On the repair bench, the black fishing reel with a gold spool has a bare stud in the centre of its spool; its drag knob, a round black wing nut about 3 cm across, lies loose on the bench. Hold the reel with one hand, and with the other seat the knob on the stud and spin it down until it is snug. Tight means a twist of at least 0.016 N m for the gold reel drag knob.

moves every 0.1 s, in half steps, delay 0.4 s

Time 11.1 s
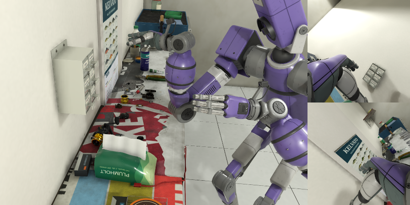C529 R480578519402520495496504600096t515488623i521606624m504606625r487607622e537643503 L543598438410512542543537582096t515512623i521394624m504394625r487393622e644646400

hold
R500502500 L500502500
Re509500505 Le509496505
Re519498509 Le516488508
Re525496513 Le524482511
Re530496515 Le528480514
Re535494516 Le529478516
Re537492517 Le529476516
Re536490518 Le527476517
Re533488516 Le525476518
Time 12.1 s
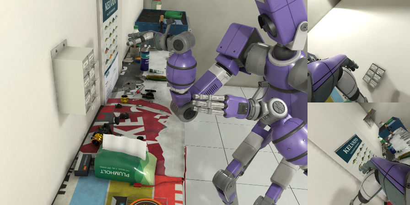C529 R480578519402520495496504600096t515488623i521606624m504606625r487607622e541642506 L543598438410512542543537582096t515512623i521394624m504394625r487393622e649643403

Re530488515 L500500500e521478515
R500500500e524490511 Le516482513
Re516492508 Le510486509
R500498500
hold
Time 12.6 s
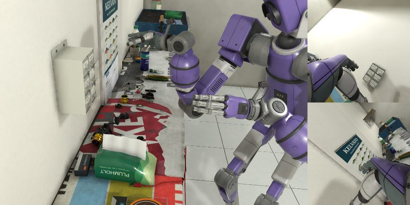C529 R480578519402519495496504600096t515488623i521606624m504606625r487607622e550640510 L543598438410512542543537582096t515512623i521394624m504394625r487393622e655636407

hold
hold
L500498500
Rr500498500
R500500500i501500500m501500500r500475500
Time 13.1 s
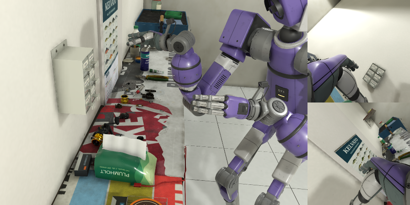C529 R480578519402520495496504600096t515488623i521606624m504606625r487607622e552639511 L543598438410512542543537582096t515512623i521394624m504394625r487393622e657635408

Ri502500500m502500500r501445484
Rr502441459
Ri502500500r503461446
Rr502488463
Rr501498483
Rr500500495
hold
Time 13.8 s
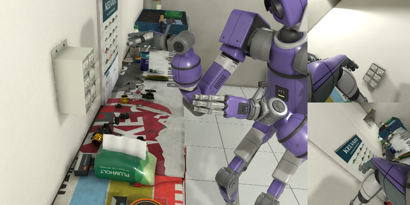C529 R480578519402520495496504600096t515488623i523605624m506606625r489546594e552639511 L543598438410512542543537582096t515512623i521394624m504394625r487393622e656635408

Li499500500m500508500r500503501
Li497500500m500530494r500525500
Li495500500m501553474r501555484
Li495500500m502552453r502559458
Lm502531457r503539446
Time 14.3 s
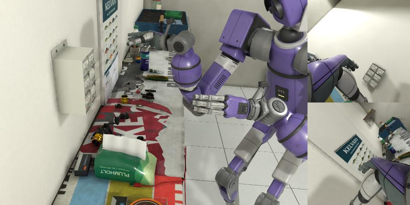C529 R480578519402520495496504600096t515488623i524605624m506606625r490540566e552639511 L543598438410512542543537582096t515512623i521394624m504394625r487393622e656635408

Lr502512463
Lr501502484
Lm500500498r500500495
Lm500500499
R499504498502498499500t500505501i500492501m500495500e501500513 L497502503496500500500t500495502i500510502
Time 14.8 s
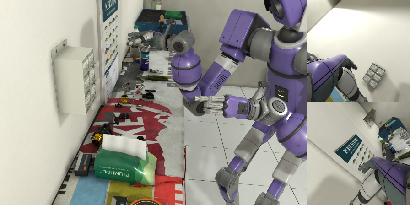C529 R480578519402520495496504600096t515488623i524605624m506606625r490540566e552639511 L543598438410512542543537582072t515512623i515395624m506456579r490460575e656635408

R497512493508492494500t500510501i500486501m500489500e501504528 L490510508487502499500t500490502i500516502
R493524490515486489500t500511501i500486501m500488500e508510534 L483516516478502499500t500489501i500516501
R491534484521482487500t500513500i500489500m500488500e515514535 L477524523468504496500t500488500i500511500
R490536482522480486500t500512500i500490500m500488500e519516535 L472526527462504497500t500490500i500511500
R490538481522478484500t500511500i500496500m500489500e517512536 L472528527460504497500t500489500i500512500
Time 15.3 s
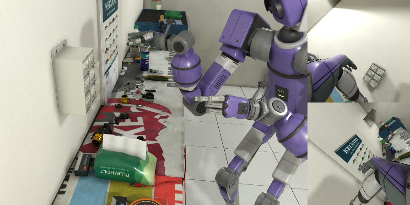C529 R480579519402520494495503600096t515491624i524600625m506604625r490540566e552639514 L542598439410513542544539581066t515510624i515400625m506457575r490460566e656634408

R490538481523478484500i500496500m501495500 L472528527462504497500t500489500i500511500
R490538481523478484500t500503500i500499500 L472528527461506495500t500490500i500505500
R490540481523478484500t501515499i499491499m500494499r500500498 L471528529461506495500t500490500i500503500
R490538481523478484500t500502500i500499500m500498500r500499500 L471528529462504497500t500493499i501511498m500500499r500500499
R490536481524478485500t500498500r500500501 L473528529462504497500t500501500i500501500m500499500r500501500
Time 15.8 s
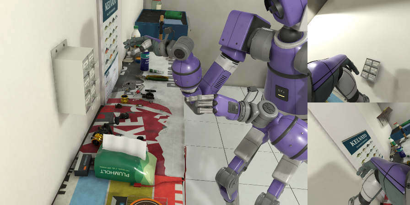C529 R478587515407532484480488597062t515508624i524584626m506586625r490540566e555642521 L537604444412526539547558567041t515494625i515420626m506457575r490460566e651633406

R487538479524476485500r500500501 L471530529459504496500t500499500r500500501e460480488
R487538479522478484500 L472530527461504495500r500500501
R487538479523478484500 L470530528460504497500
R489538479523478484500e495494535 L473528529462506497500m500501500
R490538481524478485500e493492535 L474528531461506495500
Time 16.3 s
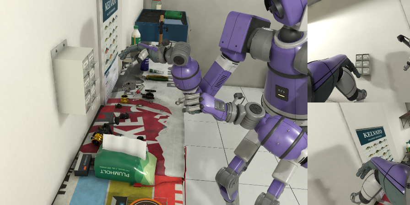C529 R476598509417550475457471585053t515513624i524582626m506582625r490540566e558643531 L529613452415543530552576539025t515482624i516429625m506456574r490460566e641629404

R489538479523478484500 L471528529461504495500
R489538479522478484500 L471530529462504497500
R489536479522480484500 L471530529460504497500
R490532482519482488500 L472532531459506496500e452474505
R493520488512488493500 L474530531461506495500e450470506
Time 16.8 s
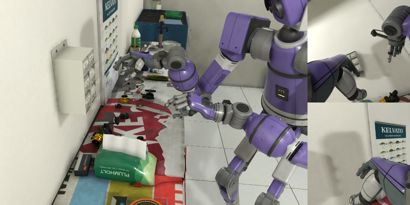C529 R473608504429565473439463570056t515511624i524582626m506582625r490540566e557642537 L522620458417553517556582511025t515481625i515426626m506457574r490460567e632625403

R498508494505494496500 L473530529462504497500e450472510
L474528526464504498500
L478524525468504496500
L485516517479502496500
R500500500 L492508508
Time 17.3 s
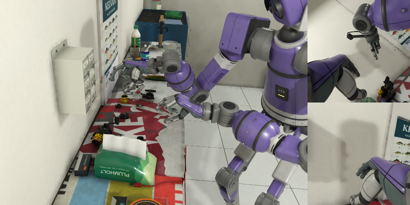C529 R471617499442577475425460552056t515511624i524582626m506582625r490540566e555641542 L515628465420559500558579480024t515481625i515426626m506457574r490460567e620620405

L498504501498500501500
hold
hold
hold
L498506505495504493500t500495500i500506500
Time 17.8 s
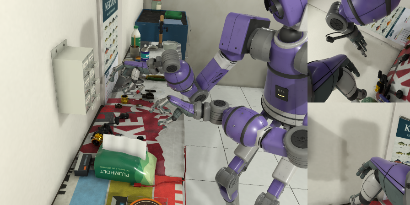C529 R471617499442578475424460551056t515511624i524582626m506582625r490540566e555640542 L510634469421560488559571461024t515481625i515426626m506457574r490460567e612616408

L494512511487508486500t500489500i500511500
L487518516481512482500t500488500i500512500
L486522519477514477500t500489497i501511497m500500499r500500499
L485524521477516475500t500499500i500503500m500499500e448428505
L485524521477516475500t500500499i500503499e446424512
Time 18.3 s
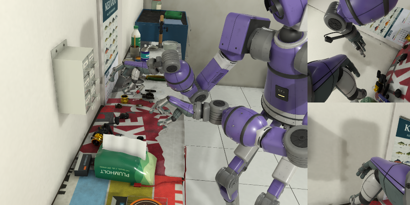C529 R472617499442578475424460551056t515511624i524582626m506582625r490540566e555640542 L509635470423563488561567457018t515477625i515431626m506457574r490460567e610614408

L485526521477516475500t502484495i503517494m500500498r500500498
L487526521477516475500t500501500i500499500m500500501r500500501e453436528
L485526521476516473500t500497500i500502500m500501500r500500501e456442536
L485526521476516473500t500496499i500503499m500500497r500500497e460450543
L486526523476516473500t500500501i500499500m499500500r500499500e460452549
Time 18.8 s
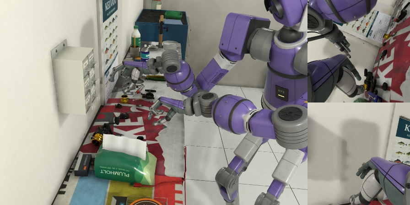C529 R471617499442578475424460551056t515511624i524582626m506582625r490540566e555641542 L506641475434573484565545439005t515469624i516440625m506456574r490460566e600600409

L485530521477514475500t499505502i499493502m500500501r500500501e461456558
L484532518479514476500m500500502e465466560
L481532512483512481500e473482555
L483530505490508487500e487510536
L486528497e497528519
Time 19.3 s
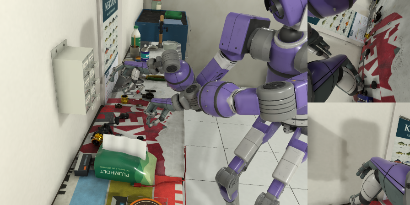C529 R472617499442578475424460551056t515511624i524582626m506582625r490540566e555640542 L503649480449582475562516423000t516462623i517446623m506457573r490460564e589587418

L489524494499500498500e505530507
L493518494e505526502
L497510497
hold
hold
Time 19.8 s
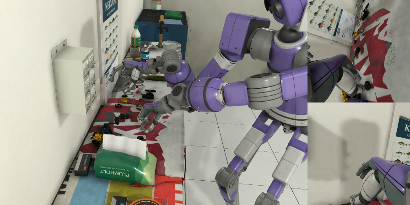C529 R471617499442578475424460551056t515511624i524582626m506582625r490540566e555641542 L499657481457585470558500418005t515468625i516439625m506457574r490460566e583585429

L500500500
hold
L497502497500502500500
L494506496500504500500e503512501
L491508495498504501500e503518503
L491512495500504500500e503518503
L494512496e503518503
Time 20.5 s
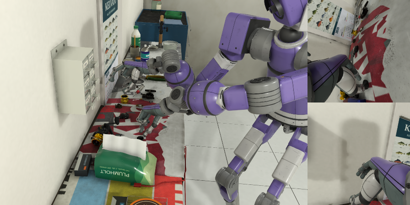C529 R471617499442578475424460551056t515511624i524582626m506582625r490540566e555640542 L498658481457585470558500418005t515468625i516439625m506457574r490460566e584588430

L497512499e503520503
L500510500e505518502
L500510500e504516500
hold
hold
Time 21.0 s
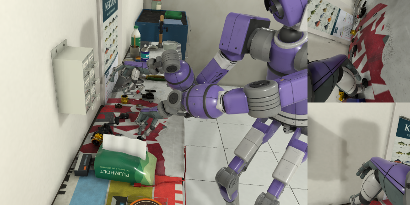C529 R471617499442578475424460551056t515511624i524582626m506582625r490540566e555640542 L496661479456585471555500417005t515468625i516439625m506457574r490460566e585592431

hold
hold
L500504500
L500506500e505514502
hold
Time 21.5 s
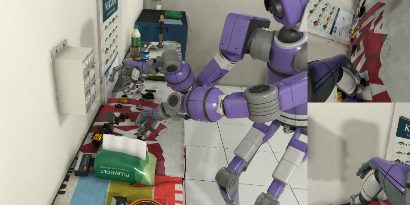C529 R471617499442578475424460551056t515511624i524582626m506582625r490540566e555641541 L496662479456585471555500417005t515468625i516439625m506457574r490460566e585595431

Li500499500
hold
Li499498501
Lt501496500i500501501
L500502500t501494500i500504501
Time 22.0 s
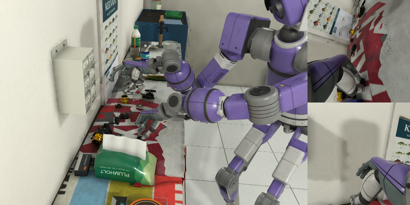C529 R472617499442578475424460551056t515511624i524582626m506582625r490540566e555640542 L496663480456585471555500417005t514468624i516440625m506457574r490460566e586596431

Li501506500e504510498
L500502500t501493500i501507500
Lt500498499i501507499
Lt501494498i501507497r500500499
Lt501492497i501509496m500500497r500500497
Li502509496
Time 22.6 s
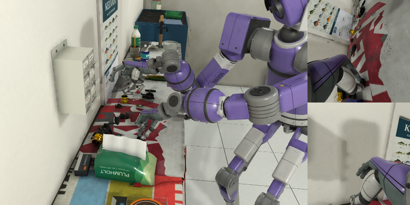C529 R472617499442578475424460551056t515511624i524582626m506582625r490540566e555640542 L496662480456585471555500417000t515464625i516442626m506457574r490460566e586597431

Lm500500497r500500497
L499500498m500500497r500500497
L500490500m500500497r500500497e503504497
L503476497e508508488
L517458489502494499500t501493498i500507498m500500497r500499498e516508467
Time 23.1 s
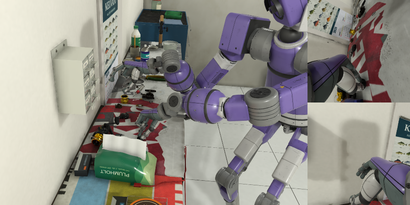C529 R472617499442578475424460551056t515511624i524582626m506582625r490540566e555641542 L496662480456585471555500417000t514465625i516443626m506456571r490460564e586598431

L530444474506488500500t501494498
L548440458510480498500i501506498m500500499
L558440447512474497500
L565442444511470495500t501493498i501506498m500500501r500500501
L564440445513470495500t501492498i501507498
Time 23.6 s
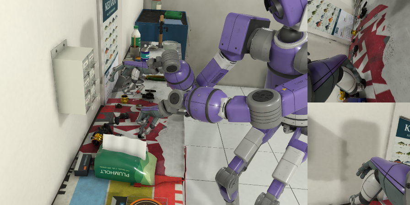C529 R471617499442578475424460551056t515511624i524582626m506582625r490540566e555641542 L498656478457585471557501418000t514465625i516443626m506456567r490459560e589599425

L558436447514468496500i501508498m500500499r500499500
L551432450516466496500t501491497i501509497r500499499e533480454
L539432460515464494500m500499498r500499498e521476467
R497502499502500499500 L527434467515464494500e512476477
R492512490506504493500 L520436474515464494500e502476488
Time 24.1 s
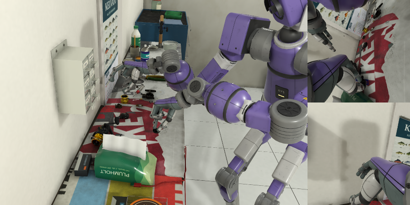C529 R471617499442578475424460551056t515511624i524582626m506582625r490540566e555641542 L513642466465589471573507432001t514465625i516443626m506456567r490459560e598598409

R486522482510510487500 L514434477516464496500m500500499r500500499e499474492
R477534471516516480500 L509432479517464495500t501491498
R473540466518520475500 L505434481516466496500t501492498i501507498
R468544461519522473500 L506434482515464494500t501493498i501506498m500501501r500500501
R469544463520522474500 L507434480515464494500m500501502r500501502
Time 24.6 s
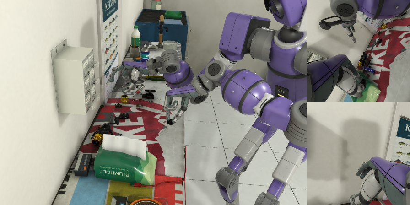C529 R471619498444580478424461552056t515511624i524582626m506582625r490540566e553640538 L523624456478594475592511463001t514466625i516444626m506455566r490458558e604591401

R471544462520522474500 L507436480516466496500
R471546462520522474500 L507436482516466496500m500500502
R472550464518520475500 L507434482516464496500e490452502
R478552473515516479500 L507434480514464496500e495430498
R487552484510510487500 L507434480514466496500e502418495
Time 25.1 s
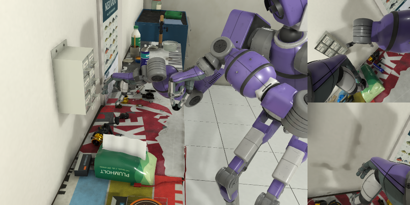C529 R464630490461592501426468560056t515511624i524582626m506582625r490540566e543634520 L526607451489598484599511495001t514465625i516443626m506456566r490458559e601584402

R492550492 L509434479516466496500e508416494
R497544499 L509436479516466496500e512414497
R500532500 L507438480516466496500e512418503
R500518500 L506442482514470496500e515424505
L505456487509476496500e515442505
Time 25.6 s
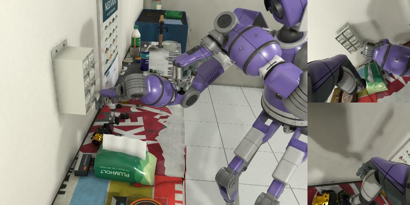C529 R459643484479596518430472566056t515511624i524582626m506582625r490540566e539628508 L528590446495600495596506527001t514465625i516443626m506456568r490459559e600567401

L503476492506486498500e509462505
L501492497e504488500
hold
hold
R502508499501500497500 L500500500
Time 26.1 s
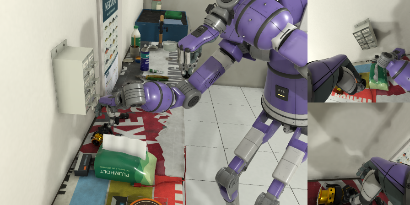C529 R459648483478596518430472566056t515511624i524582626m506582625r490540566e540629509 L529577443498600505587499549001t514465625i516443626m506456568r490459559e603552402

R502514499
R501522497
R502524499
R502526499
R500526500
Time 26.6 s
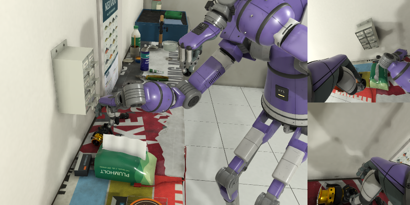C529 R459649483479596518430473566056t515511624i524582626m506582625r490540566e541629508 L530576442498600506586498552001t514465625i516443626m506456568r490459559e604551402

R500524500
R500522500
R500520500
R500516500
hold
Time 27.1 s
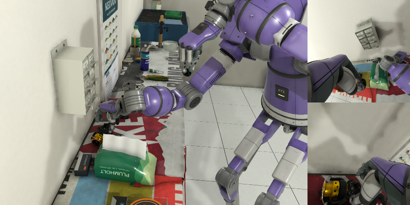C529 R459656483480596518430473566056t515511624i524582626m506582625r490540566e542630508 L530576442498600506586498551001t514465625i516443626m506456568r490459559e604551402

Rt499500500
hold
hold
R502502499t500507500i500495500m500494500
R503502501t500512500i500489500m500489500
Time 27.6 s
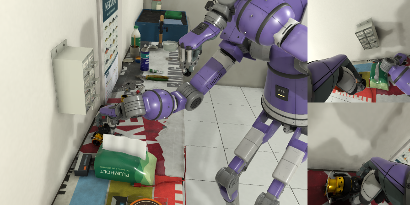C529 R459659483479596518430473566056t516511624i524582626m506582625r490540566e543631508 L530576442498600506586498551001t514465625i516443626m506456568r490459559e604551402

R504502500t500512500i500488500m500488500
R504500500t500511500i500489500m500490500
Rt500509498i499497499m500496498r500500499
Rt502527492i498490497m499489495r500500497
Rt504543482i498482493m499481491
Rt504543481i498480493m499479491r500500497
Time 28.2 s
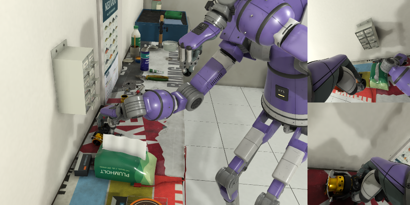C529 R460660483479596518430473566037t516520625i524571626m507573626r490540566e543631509 L530576442498600506586498551001t514465625i516443626m506456568r490459559e604551402

Rt505544480i498476492m499475490r500500497
hold
Rr500500497
Rt504544480r500500497
hold
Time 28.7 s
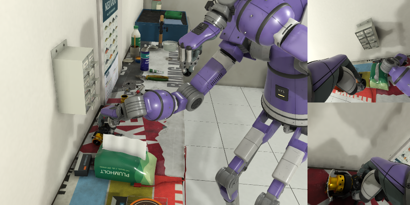C529 R460660483480596518430473566034t516523624i524571625m506573625r490540562e543632509 L530576442498600506586498551001t514465625i516443626m506456568r490459559e604551402

Rr500501497
Rt504543481i497477493m500476491
Rt504541482i497478493m500477491
R502496499t503540484i497479494m499478492r500501499
R506484500t503539484i497480494e494500507
R511468500i498479494r500501499
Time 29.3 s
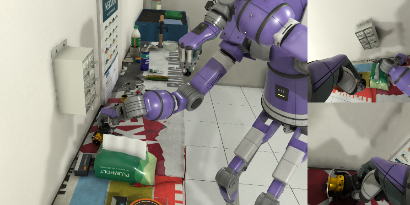C529 R460660483480596518430473566034t516523624i524571625m506572625r490541558e543631509 L530576442498600506586498551001t514465625i516443626m506456568r490459559e604551402

R514450498t503538485i498480494m500479492r500501499
R519436499498500501500
R528432495493500505500t503539484
R536432492489500511500e517514499
R545440488483500520500e534526494
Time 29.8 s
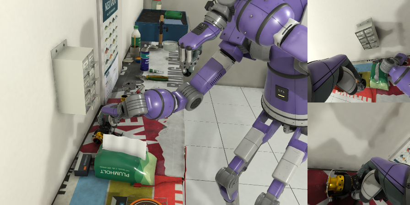C529 R462656483479596518430473566034t516522624i524571625m506572625r490542556e543631510 L530576442498600506586498551001t514465625i516443626m506456568r490459559e604551402

R549450488477502527500e544532501
R550460485476502530500
R546468485476500530500e535526520
R545474483475500528500e534524525
R546474485473500529500e537524521
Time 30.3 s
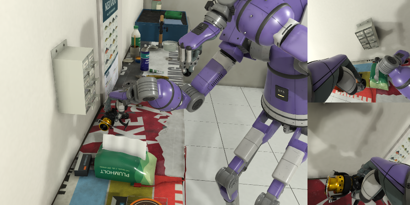C529 R470639481469595508433472568034t515522624i524571625m507572625r490543556e548636510 L530576442498600506586498551001t514465625i516443626m506456568r490459559e604551402

R548474484474500531500e542524517
R546476485474500531500e544524516
R543476484474500531500e541520515
R545478483473500529500e541518515
R545478483475500528500
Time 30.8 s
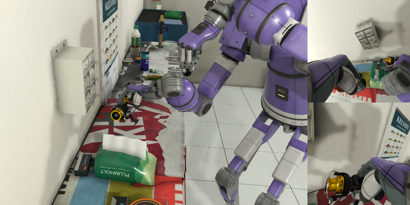C529 R480632477448585490439472574034t515522624i524571625m507572625r490543556e556641514 L530576442498600506586498551001t514465625i516443626m506456568r490459559e604551402

R543478484476500530500
R544476481474500531500
R542476482474500531500e529510518
R544476481474500531500e516506522
R543478484474500531500e509504522 L498500501
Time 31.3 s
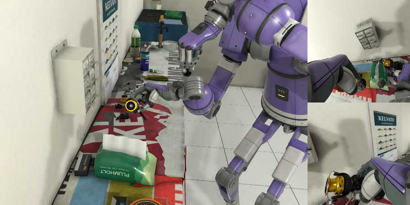C529 R492624472427561470447476581034t514522624i524571625m507573625r490543556e569647520 L530576442498600506586498551001t514465625i516443626m506456568r490459559e604551402

R541478483473500529500e496500521 L488506503
R541480483473500529500t506539484m498478492e492498516 L478512505
R540478481474500531500e499498507 L473520509
R540480481475500528500e508502499 L471524512
R534482483478500525500 L478526514
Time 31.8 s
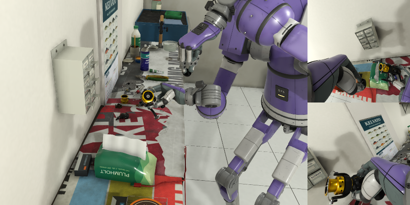C529 R503617467414531459453482586034t514522624i524570625m507573625r490543556e573649525 L529576442498600506586498551001t514465625i516443626m506456568r490459559e603551402

R528486488483500520500 L485526515
R515492494489500511500 L490520513
R506496498 L494516511
L497510508
hold
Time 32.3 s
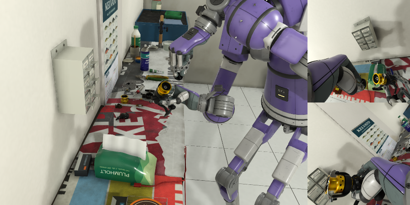C529 R513611462410500456456490589034t515522624i523571625m505572625r490543556e574649525 L523581445499600506586498551001t514465625i516443626m506456568r490459559e599554406

hold
hold
L500504500501496508500
L500508504504494514500
L499512507504494516500
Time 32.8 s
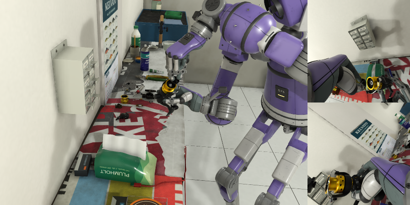C529 R514610462410496456456492590034t515522624i523571625m505572625r490543556e574649525 L522584447498600506586498551001t514465625i516443626m506456568r490459559e598555407

L498512510504494514500
L497510508
L498508505
hold
hold
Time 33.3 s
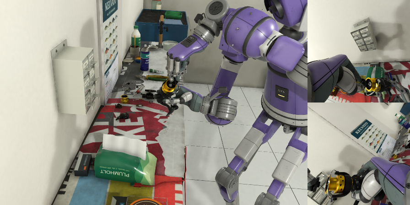C529 R514610462410496456456492590034t515522624i523571625m505572625r490543556e574649525 L521586448489599508584505555001t514465625i516443626m506456568r490459559e599557405

hold
L499500503502500499500
L499502503
L499502503502502499500
Rt504540483
L500500500
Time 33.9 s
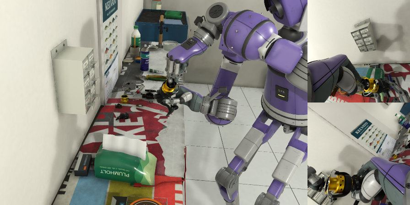C529 R514610462410496456456492590034t515522624i523571625m505572625r490543556e574649525 L521587449487599509583506556001t514465625i516443626m506456568r490459559e599558405

hold
hold
hold
L502502499
hold
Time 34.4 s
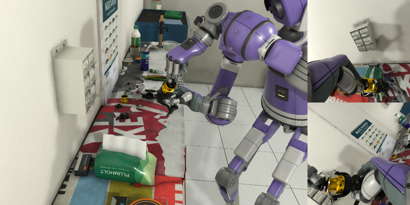C529 R514610462410496456456492590034t514522624i523571625m505572625r490543556e574649525 L520588450488599510583505555001t514465625i516443626m506456568r490459559e598559405

L500502500
L498502501
hold
hold
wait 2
L503502501501498502500
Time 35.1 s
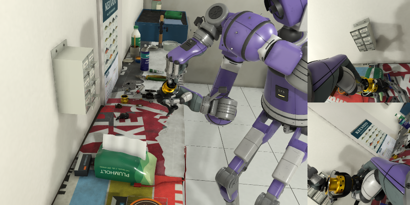C529 R514610462410496456456492590034t514522624i523571625m505572625r490543556e574649525 L520588449488599510583505555001t514465625i516443626m506456568r490459559e598559405

hold
L501504502500500500500
hold
L497504503
L497504503
L497506503
hold
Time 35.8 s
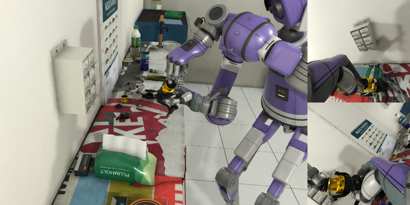C529 R514610462410496456456492590034t514522624i523571625m505572625r490543556e574649525 L521589450487599510583505556001t514465625i516443626m506456568r490459559e598559405

hold
hold
L503500501502512510500
L504502500502526521500e533520460
L506502498504532524500
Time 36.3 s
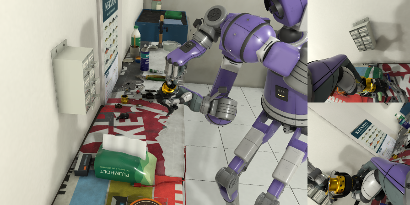C529 R514610462410496456457492590034t514522624i523571625m505573625r490543556e574649525 L520590450487599510583505555001t514465625i516443626m506456568r490459559e598560405

Rt505540484m501477491 L506502498506532524500
L504504498506534524500
L504504498506534524500
L502502499507534521500
Rt504539484m499478491 L501502497506536519500
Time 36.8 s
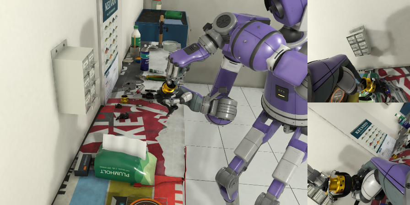C529 R514610462410496456456492590034t514522624i523571625m505573625r490543556e574649525 L520590450476596515590516541001t514465624i516443626m506456568r490459559e603563399

L501504497506536519500t502492498i501508498m500500499e537528476
L501504497505536517500t502491498
L502504499504538516500t502492498
L500504500504538516500t502491498i501508497m500500499r500499499
L499504498504538516500m500500498
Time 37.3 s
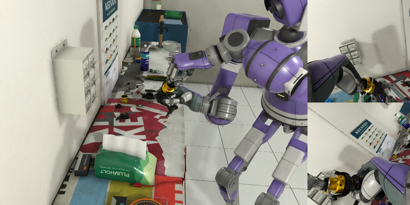C529 R514610462410496456456492590034t515522624i523571625m507573625r490543556e575649525 L521590450464589529593534510001t514465624i516444626m506456568r490459559e615575389

L499504498504538514500t502490497r500499498
L499504498503538512500
L497502499503536512500
L498502501501526508500
hold
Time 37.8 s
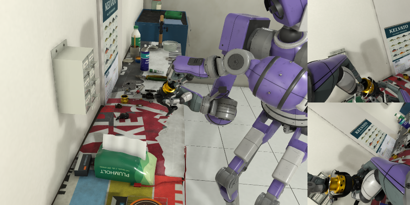C529 R514610462410496456456492590034t515522624i523571625m507573625r490543556e575649525 L521590450464583544586547481001t513466625i516444626m506456566r490458558e621579386

hold
L501502502
hold
L504500500498494496500t502495498i500503498m500500501r500501502
Rt505539485m498478491 L508498499498490494500t502503499i500494499m500502504r500501505
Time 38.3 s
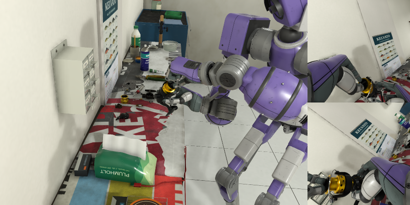C529 R514610462410496456456492590034t515522624i523571625m507573625r490543556e575649525 L521590450468580551578553467001t513466625i516444626m507456565r490458557e620584387

L511496500499490492500t502509500i499487500m500501508r500503507
L512496502499492487500t501510500i499487500r500501507
L512498503497494484500
L513498505497494484500t500503500m500499502
L518500507499494483500i500499500
L520502507500494485500
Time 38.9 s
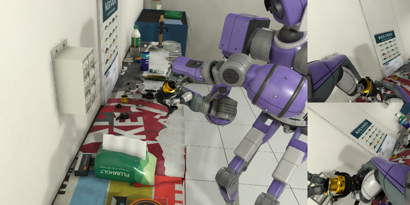C529 R514610462410496456456492590034t515522624i523571625m506572625r490543556e574649525 L522590450469582549582549471009t515471624i516436625m507457571r490460563e621580386

Li500501500
L505500502498500496500
hold
L500500500
hold
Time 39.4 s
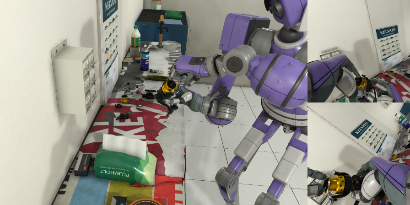C529 R514610462410496456456492590034t515522624i523571625m506572625r490543556e574649525 L526590451477585547589537475017t515476624i515430625m507456574r490459566e622576386

L498500496501500497500
L498500494503500497500
L504504494504498494500e504494498
L511508495504494494500
L515510494504492494500
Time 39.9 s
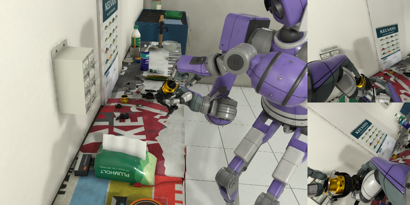C529 R514610462410496456456492590034t515522624i523570625m506572625r490543556e574649525 L527590451479586546590536475017t515476624i515430625m507456574r490459566e621575386

L511512491504492494500
L505512487504490494500
Rt507539484i498482495 L498510486504490494500
L492506486504490494500
L487504486504490494500
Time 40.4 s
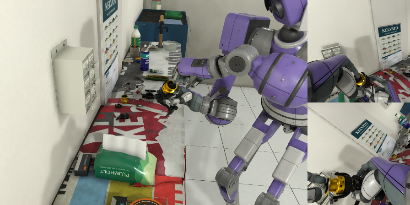C529 R514610462410496456456492590034t514522624i523570625m506572625r490543556e574649525 L529591450481585548593532480017t515476624i515430625m507456574r490459566e624574384

Rt506541483i498480494 L484500492504490494500
Rm499477491 L482496494504492494500
L481490501504492494500
L483488507504490494500
L488488514504490494500
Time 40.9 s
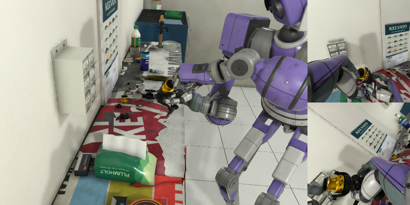C529 R514610462410496456457492590034t516522624i523571625m506572625r490543556e575649525 L528593446481585550595528488017t515476624i515431625m507456574r490459566e625574384

L494488516504490494500
Rt502541483m501479491 L501488517504490494500
L506490519504490494500
L510494519504490494500e502480499
L516498517504492494500
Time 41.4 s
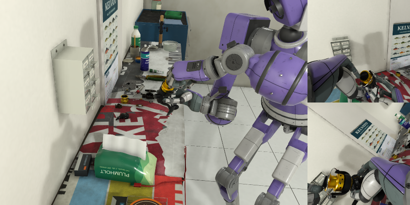C529 R514610462410496456457492590034t518522624i523571625m505571625r490543556e575649525 L524591447482584552597523497017t515476624i515431625m507456574r490459566e621572386

R499498498 L520502511504492494500
Rt502540484i498481495 L519504505504490494500
L517510499503490492500
L515512494503490492500
L509512490504492494500
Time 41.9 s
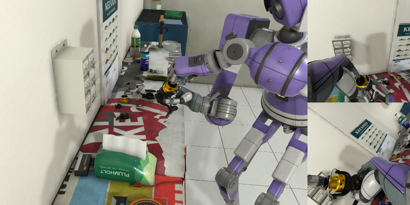C529 R514610462410496456456492590034t516522624i523571625m507572625r490543556e574650525 L526589452481583553598517507017t515476624i515430625m507456574r490459566e621567386

Rt507538485i498482495 L503510486504492494500
L497508484504490494500
Rt508537486i498483495m498478491 L491506484504490494500
Rt508537486i498484495 L486504488504490494500
Rt508537486 L484500492506490493500
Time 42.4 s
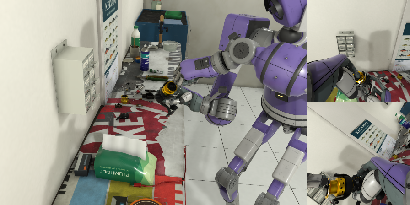C529 R514610462410496456456492590034t512522624i524570625m507573625r490543556e574650525 L529591451481582554598512516017t515476624i515430625m507456574r490459566e623567385

Ri498483495 L481494497504490494500i499500501
Rt508539485 L481490501504490494500i499499501
L484488509504492494500
Rt506540484i498482495 L488486512504492494500i500499500
L494486516504490494500
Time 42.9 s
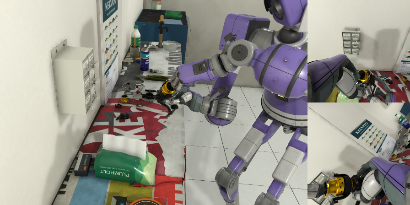C529 R514610462410496456457492590034t514522624i524570625m506572625r490543556e574650525 L526592448481580556597505525016t515476624i515432625m507456574r490459566e621567386

L499488518504490494500
L506492519504490494500
L509494516504490494500i500500499e494480507
L502498504504490494500
Rt502540483i498481494 L492502492504492494500
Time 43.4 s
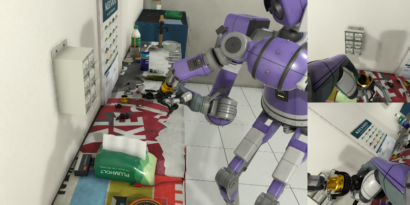C529 R514610462410496456457492590034t517522624i524570625m506572625r490543556e574650525 L523589450481579558595499533017t515476624i515431626m507456574r490459566e618565388

L493510483503492492500
L497512484504492494500
L502508488503494497500
Rt504542483i498481494m500478491
hold
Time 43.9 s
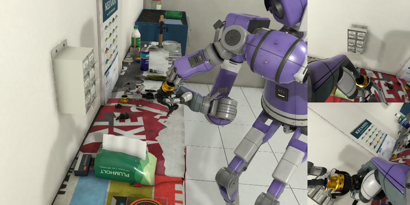C529 R514610462410496456456492590034t516522624i523570625m506572625r490543556e574649525 L523588451480578559591492541017t515476624i515430625m507456574r490459566e616562389

Rt504542482
Rt505541483 L499500498498498501500t500497500i500501501
L497496497493494505500t500495500i500507501
L493494499490490508500t500495500i501509500
L493494499488488512500t500495500i500507500
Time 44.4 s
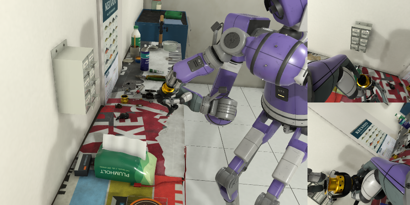C529 R514610462410496456456492590034t515522624i523570625m507572625r490543556e574649525 L523589450480578560589489544017t515476624i515430625m507456574r490459566e617562389

Rt505540484i498482495m499479492 L493494499487488510500t500496500i500504500
L496496500492492508500t500499500i500502500
L498498501497498503500t500493498i501508497m500500499r500500499
Lt500498500i500500499m499500500r500501500
Li500498500
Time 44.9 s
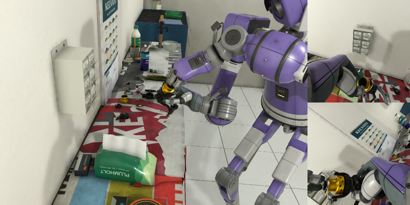C529 R514610462410496456456492590034t515522624i523570625m507572625r490543556e574649525 L522589449473580554587496549008t515470624i515438626m507456574r490459566e616561389

Rt505538485i498483495
L499504503
L499506503r500499500
L497508503
L497506503
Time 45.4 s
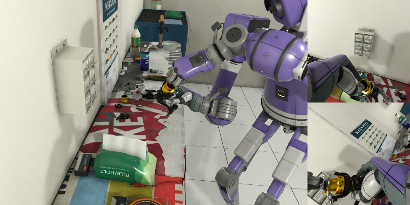C529 R514610462410496456456492590034t515522624i524570625m507572625r490543556e574649525 L521588449469581550585501552003t515466624i516441625m506456574r490460566e616560390

hold
L501502502498502501500
L500500500494512507500
L500500500491524515500
L500500500489532520500e522514484
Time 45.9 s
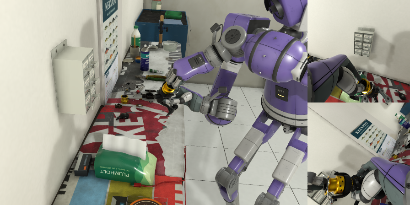C529 R514610462410496456456492590034t515522624i524570625m507572625r490543556e574649525 L521590449469581550585501552003t515467624i516440625m506456574r490459566e615561390

L500500500487534521500
L500500500487534521500
L500502500489532520500
L500502500489532520500
L500502500489532520500
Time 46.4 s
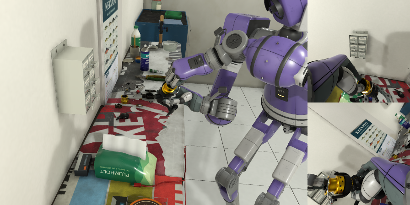C529 R514610462410496456456492590034t515522624i524570625m507572625r490543556e574649525 L520590449469581549591511539003t515467624i516440625m506456574r490459566e617563389

L499502503489532520500
L499502503487534521500e506502498
Re498500501 L500502500487534521500
Rt506539485 L500502500487534521500
L500504500489532520500i499500501
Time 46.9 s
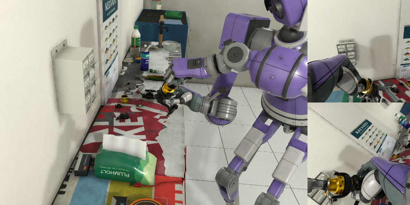C529 R514610462410496456456492590034t515522624i524570625m507572625r490543556e574649525 L520590450469581549594533506004t515467624i516440625m506456574r490459566e621567386

L501498502487534521500
L501502502487534521500t498500499
L501504502487534521500
L500504500487534521500t497500500i500503499
L500502500489532520500t497499500
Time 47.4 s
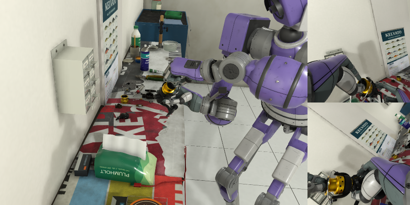C529 R514610462410496456457492590034t515522624i524570625m507572625r490543556e574649525 L520590449469581550584548475005t517467625i515439626m506456574r490459566e621574386

L498502501492520512500
L500502500497506503500i500503499
Rt508538485 L500500500501490493500
L499500498507476486500t497499500i500502499
L503494497512468482500e524450479
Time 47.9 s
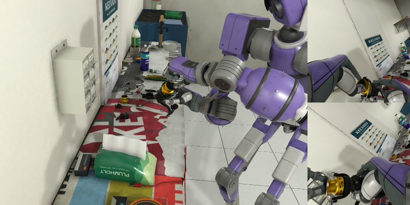C529 R514610462410496456457492590034t514522624i524570625m507572625r490543555e574649525 L520590450469581550564557448005t516467624i515439626m506456574r490459566e617585389

L506490493514466481500t498498500
L507484491511468480500
L507480491511470480500t501500500
L508480488514468481500t502501500i500499500
L507482491512470482500
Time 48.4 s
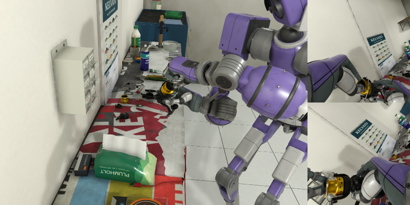C529 R514610462410496456457492590034t515522624i524570625m507572625r490543555e574649525 L521589449469581549576552462003t513467624i516441625m506456574r490459566e621577386

L504488494508480488500
hold
hold
hold
L501502502504490494500
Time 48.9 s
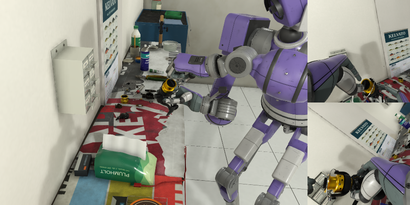C529 R514610462410496456456492590034t517521624i524570625m507571625r490543555e574649525 L522585447468581549590541490003t514467624i516441625m506456574r490459566e625562385

L500504504507480486500
L499506507508474484500
Rt503539485m498480492 L497506508509474485500
L496508506509472485500
L498504505509472485500e490482508
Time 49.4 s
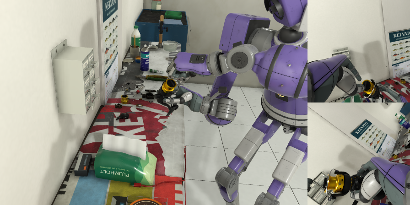C529 R514610462410496456456492590034t517521624i524570625m507571625r490543555e574649525 L522585447468581550592538497003t514467624i516441625m506456574r490459566e625560385

L498504505509474485500
L498504505508474484500
L498506505510472483500
L499506507509474485500
L499508507505484491500
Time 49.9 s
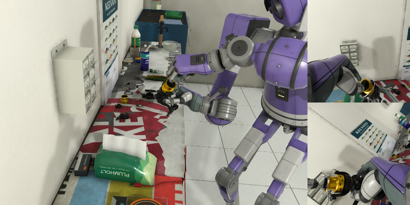C529 R514610462410496456456492590034t516521624i523570625m505571625r490543555e574649525 L522587448468581549594525521003t514467624i516441625m506456574r490459566e622556387

L498506505
Rt503540484 L497506503
L496506502
L498504501
L500502500500502500500
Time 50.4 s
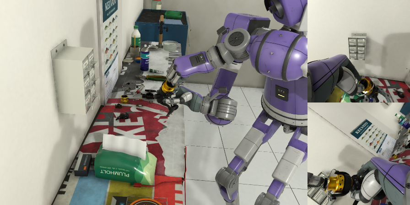C529 R514610462410496456456492590034t516521624i523570625m505571625r490543555e574649525 L521588449468582548591513540003t514467624i516441625m506456574r490459566e619555389

L501500502496512506500
L500500500491524515500
L500500500487532521500
L500500500487534521500
L500500500488532518500e514502492
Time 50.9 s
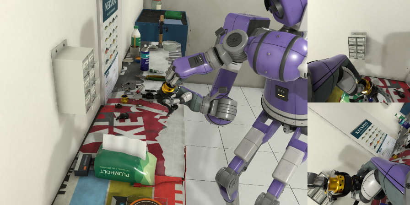C529 R514610462410496456456492590034t515522624i523570625m505572625r490543555e574649525 L521589450468582548591513539003t514467624i516441625m506456574r490459566e618556389

L500500500488532518500
L500500500489532520500
L501502502489532520500
L500504500486532519500
L498502501486532519500i500499501
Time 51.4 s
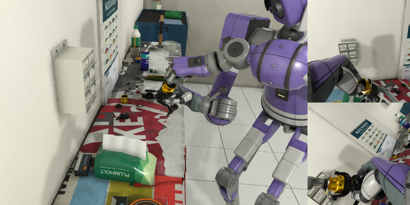C529 R514610462410496456456492590034t515522624i523570625m505572625r490543555e574649525 L521589450468582548595530511003t514467624i516441625m506456574r490459566e622558387

L498502501487534521500
Rt503539484 L501504502489534520500
L501504502486534519500i499499500
L501502502486534519500
L499502503487534521500
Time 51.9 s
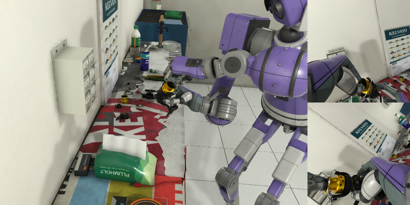C529 R514610462410496456457492590034t515522624i523570625m505572625r490543555e574649525 L520589450468582548587546481004t515467625i516440626m506456574r490459566e622564386

L501502502489532520500t499499500
L500502500492520512500t499498499i500501499
hold
hold
Li500501500
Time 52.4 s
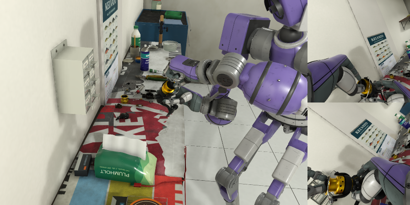C529 R514610462410496456457492590034t514522624i523570625m505572625r490543555e574649525 L520590450468582548568555452005t515468625i515439626m506456574r490459566e618581388

Lt499497500
L500500500503494497500t500499500
L500500500505486491500t500501500i500499500
L500498500508476488500t500502500i500498500
Rt506539484m500479491 L502496499511470485500t500502500e520446485
L503492497514468481500t500502500
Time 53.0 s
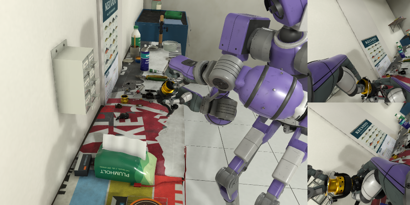C529 R514610462410496456457492590034t514522624i523570625m505572625r490543555e574649525 L520590450468582548563556447005t515467624i515439625m506456574r490459566e617582389

L505488491513466479500
L507484491513466479500
L507480491513466479500
L507482491513468479500t500499500e515414511
L506482489512468482500
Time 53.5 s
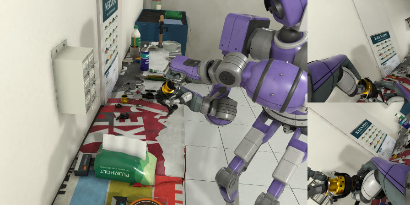C529 R514610462410496456457492590034t514522624i523570625m505572625r490543555e574649525 L521589450468582548580550468008t515470624i516438625m506456574r490459566e622568386

L503488492508478488500
hold
hold
hold
L504494498t500502500i499497500
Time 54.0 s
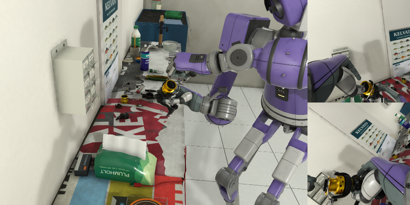C529 R514610462410496456456492590034t514522624i523570625m505572625r490543555e574649525 L522585447467582548593538498008t515470624i516438625m506456574r490459566e626549388

R498500501 L508486492t500508500i499491500
R492504506506500493500 L515480483t500511500i500488500
R481510510513500486500 L522476475
R471514514519500479500 L536478467i500495500
R464518517521500474500 L546482461e556506479
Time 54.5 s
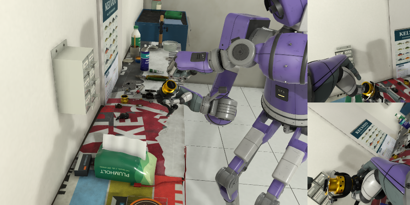C529 R514610462410496456456492590034t514522624i523570625m505572625r490543555e574649525 L523584447468582548593537500009t515470624i515437625m506456574r490459566e627549387

R462520518524500470500 L547488463e553508482
R460520519524500470500 L538490471e544508486
R460520519527500471500 L521494483
R460518519525500472500
R460520519524500470500t506540484i498482495e471492493
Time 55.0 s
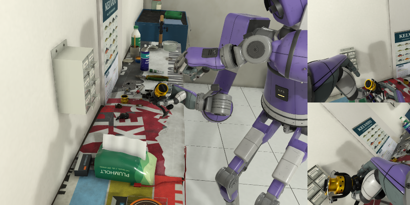C529 R508614464411514457455487588034t514522624i523570625m505572625r490543555e573649526 L530579440468582548593537500024t515480624i516426625m506456574r490459566e635549384

R460520519524500470500
R459520517525500472500
R458520518525500472500
R458520518525500472500e475490478
R459522517524500470500e483492470
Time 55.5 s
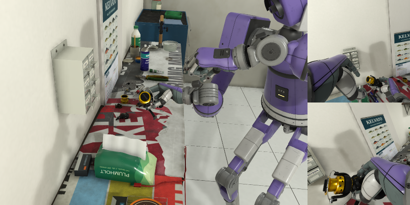C529 R498620469419545463451479584034t515522624i523570625m505572625r490543555e568647524 L535578436468582548593537500024t515480624i515426625m506456574r490459566e641551382

R459522515524500470500e479488470
R457522516524500470500
R458522518525500472500
R458522518525500472500
R457522516525500472500e467478477
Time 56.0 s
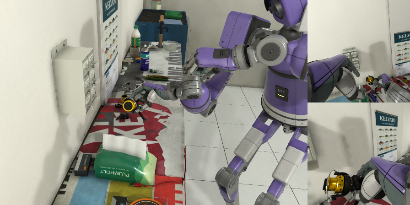C529 R488627474434571477445474579034t516522624i523570625m505572625r490543555e561645520 L535578436468582548593537500024t515480624i515426625m506456574r490459566e641551382

R454522515525500472500e473478468
R454526515525500472500
R457530516525500472500t503540484
R455538517521500474500
R456546514519500477500
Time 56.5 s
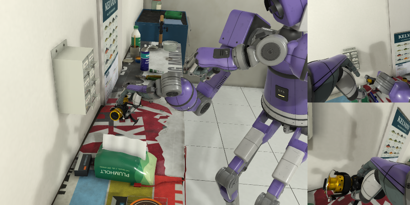C529 R476635480457590497437472572034t516522624i523570625m505571625r490543555e552639512 L535578436468582548593537500024t515480624i515426625m506456574r490459566e641551382

R464548508512500486500
R472546505508500492500
R479546502
R481544501
R487538501
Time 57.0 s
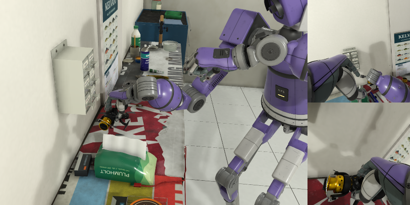C529 R466645484478596516431473567034t516522624i523570625m505571625r490543555e544632508 L535578436468582548593537500024t515480624i515426625m506456574r490459566e641551382

R492528501
R498520501
R500514500t502540484
R500510500
R500508500
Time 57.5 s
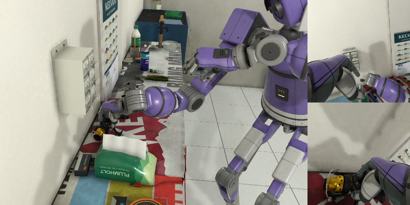C529 R461656485480596518430473566034t516522624i523570625m505571625r490543555e544632508 L535578436468582548593537500024t515480624i515426625m506456574r490459566e641551382

hold
hold
hold
R500500500t501522495i499491498m500489497
R497500499t499500500i500499500m500499500
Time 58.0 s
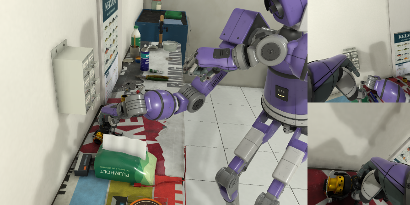C529 R461660485480596518430473566034t515522624i523570625m505572625r490543555e545633508 L535578436468582548593537500024t515480624i515426625m506456574r490459566e641551382

R496500500t500499500i500501500m500501500
R496498500t500499500i500502500m500502500
Rt501500500i500503500m500502500
R498496501t501499500i500503500m500502500
R498490501t501492499i500508500m500508500r500498504
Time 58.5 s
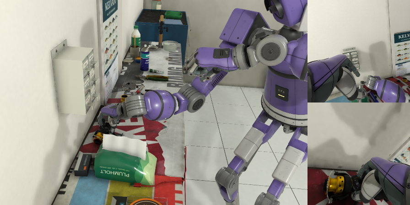C529 R460660485480596518430473566038t514519625i523571626m505573625r490543555e545633508 L535578436468582548593537500024t515480624i515426625m506456574r490459566e641551382

R498482501t500492499r500499505
R500474500t500495500i501505500m501504500r500499506
R500468500t500500501r500499506
R500462500r500499505
R500456500t500502500
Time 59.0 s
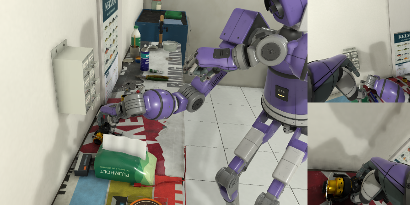C529 R460658485480596518430473566052t515512624i523579626m505580625r490541559e544632508 L535578436468582548593537500024t515480624i515426625m506456574r490459566e641551382

R503444503497496503500r500500502
R509436507495494509500e496502521
R518438516487488516500
R527448523483484522500
R531458526482482525500
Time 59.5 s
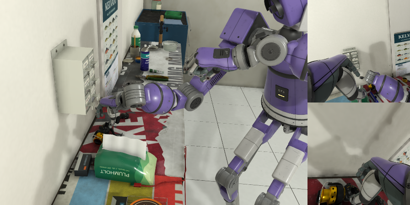C529 R460647485479596517430473566052t515513625i524580626m506581625r490541565e542630508 L535578436468582548593537500024t515480624i515426625m506456574r490459566e641551382

R531462528480482526500
R531464528480480526500
R531464526480480526500
R531464526480480526500
R529464527480482526500
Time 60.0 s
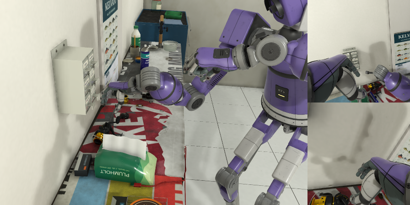C529 R465633490460592499427468560052t515513624i524580626m506580625r490541566e548638521 L535578436468582548593537500024t515480624i515426625m506456574r490459566e641551382

R525470522483484522500
R520476517488488518500e530508546
R510488509493494509500e517502530
R503496503497498503500e505500513
R500500500
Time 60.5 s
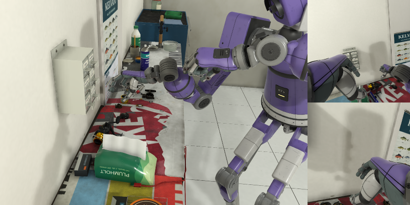C529 R472625495444580478425462554052t515513624i524580626m506580625r490541566e558643534 L535578436468582548593537500024t515480624i515426625m506456574r490459566e641551382

hold
hold
hold
hold
hold
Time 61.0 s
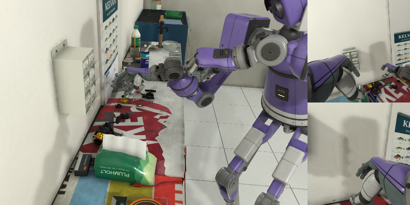C529 R474622497440575472425460552052t515513624i524580626m506580625r490541566e562644540 L535578436468582548593537500024t515480624i515426625m506456574r490459566e641551382

hold
hold
hold
hold
hold
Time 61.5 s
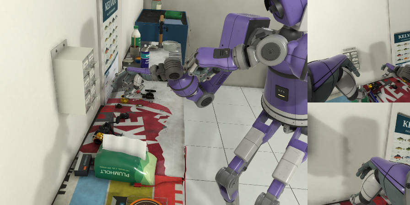C529 R474622497440575472425460552052t515513624i524580626m506580625r490541566e562644540 L535578436468582548593537500024t515480624i515426625m506456574r490459566e641551382

hold
hold
hold
hold
hold
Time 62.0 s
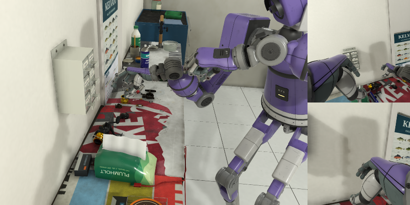C529 R474622497440575472425460552052t515513624i524580626m506580625r490541566e562644540 L535578436468582548593537500024t515480624i515426625m506456574r490459566e641551382

done
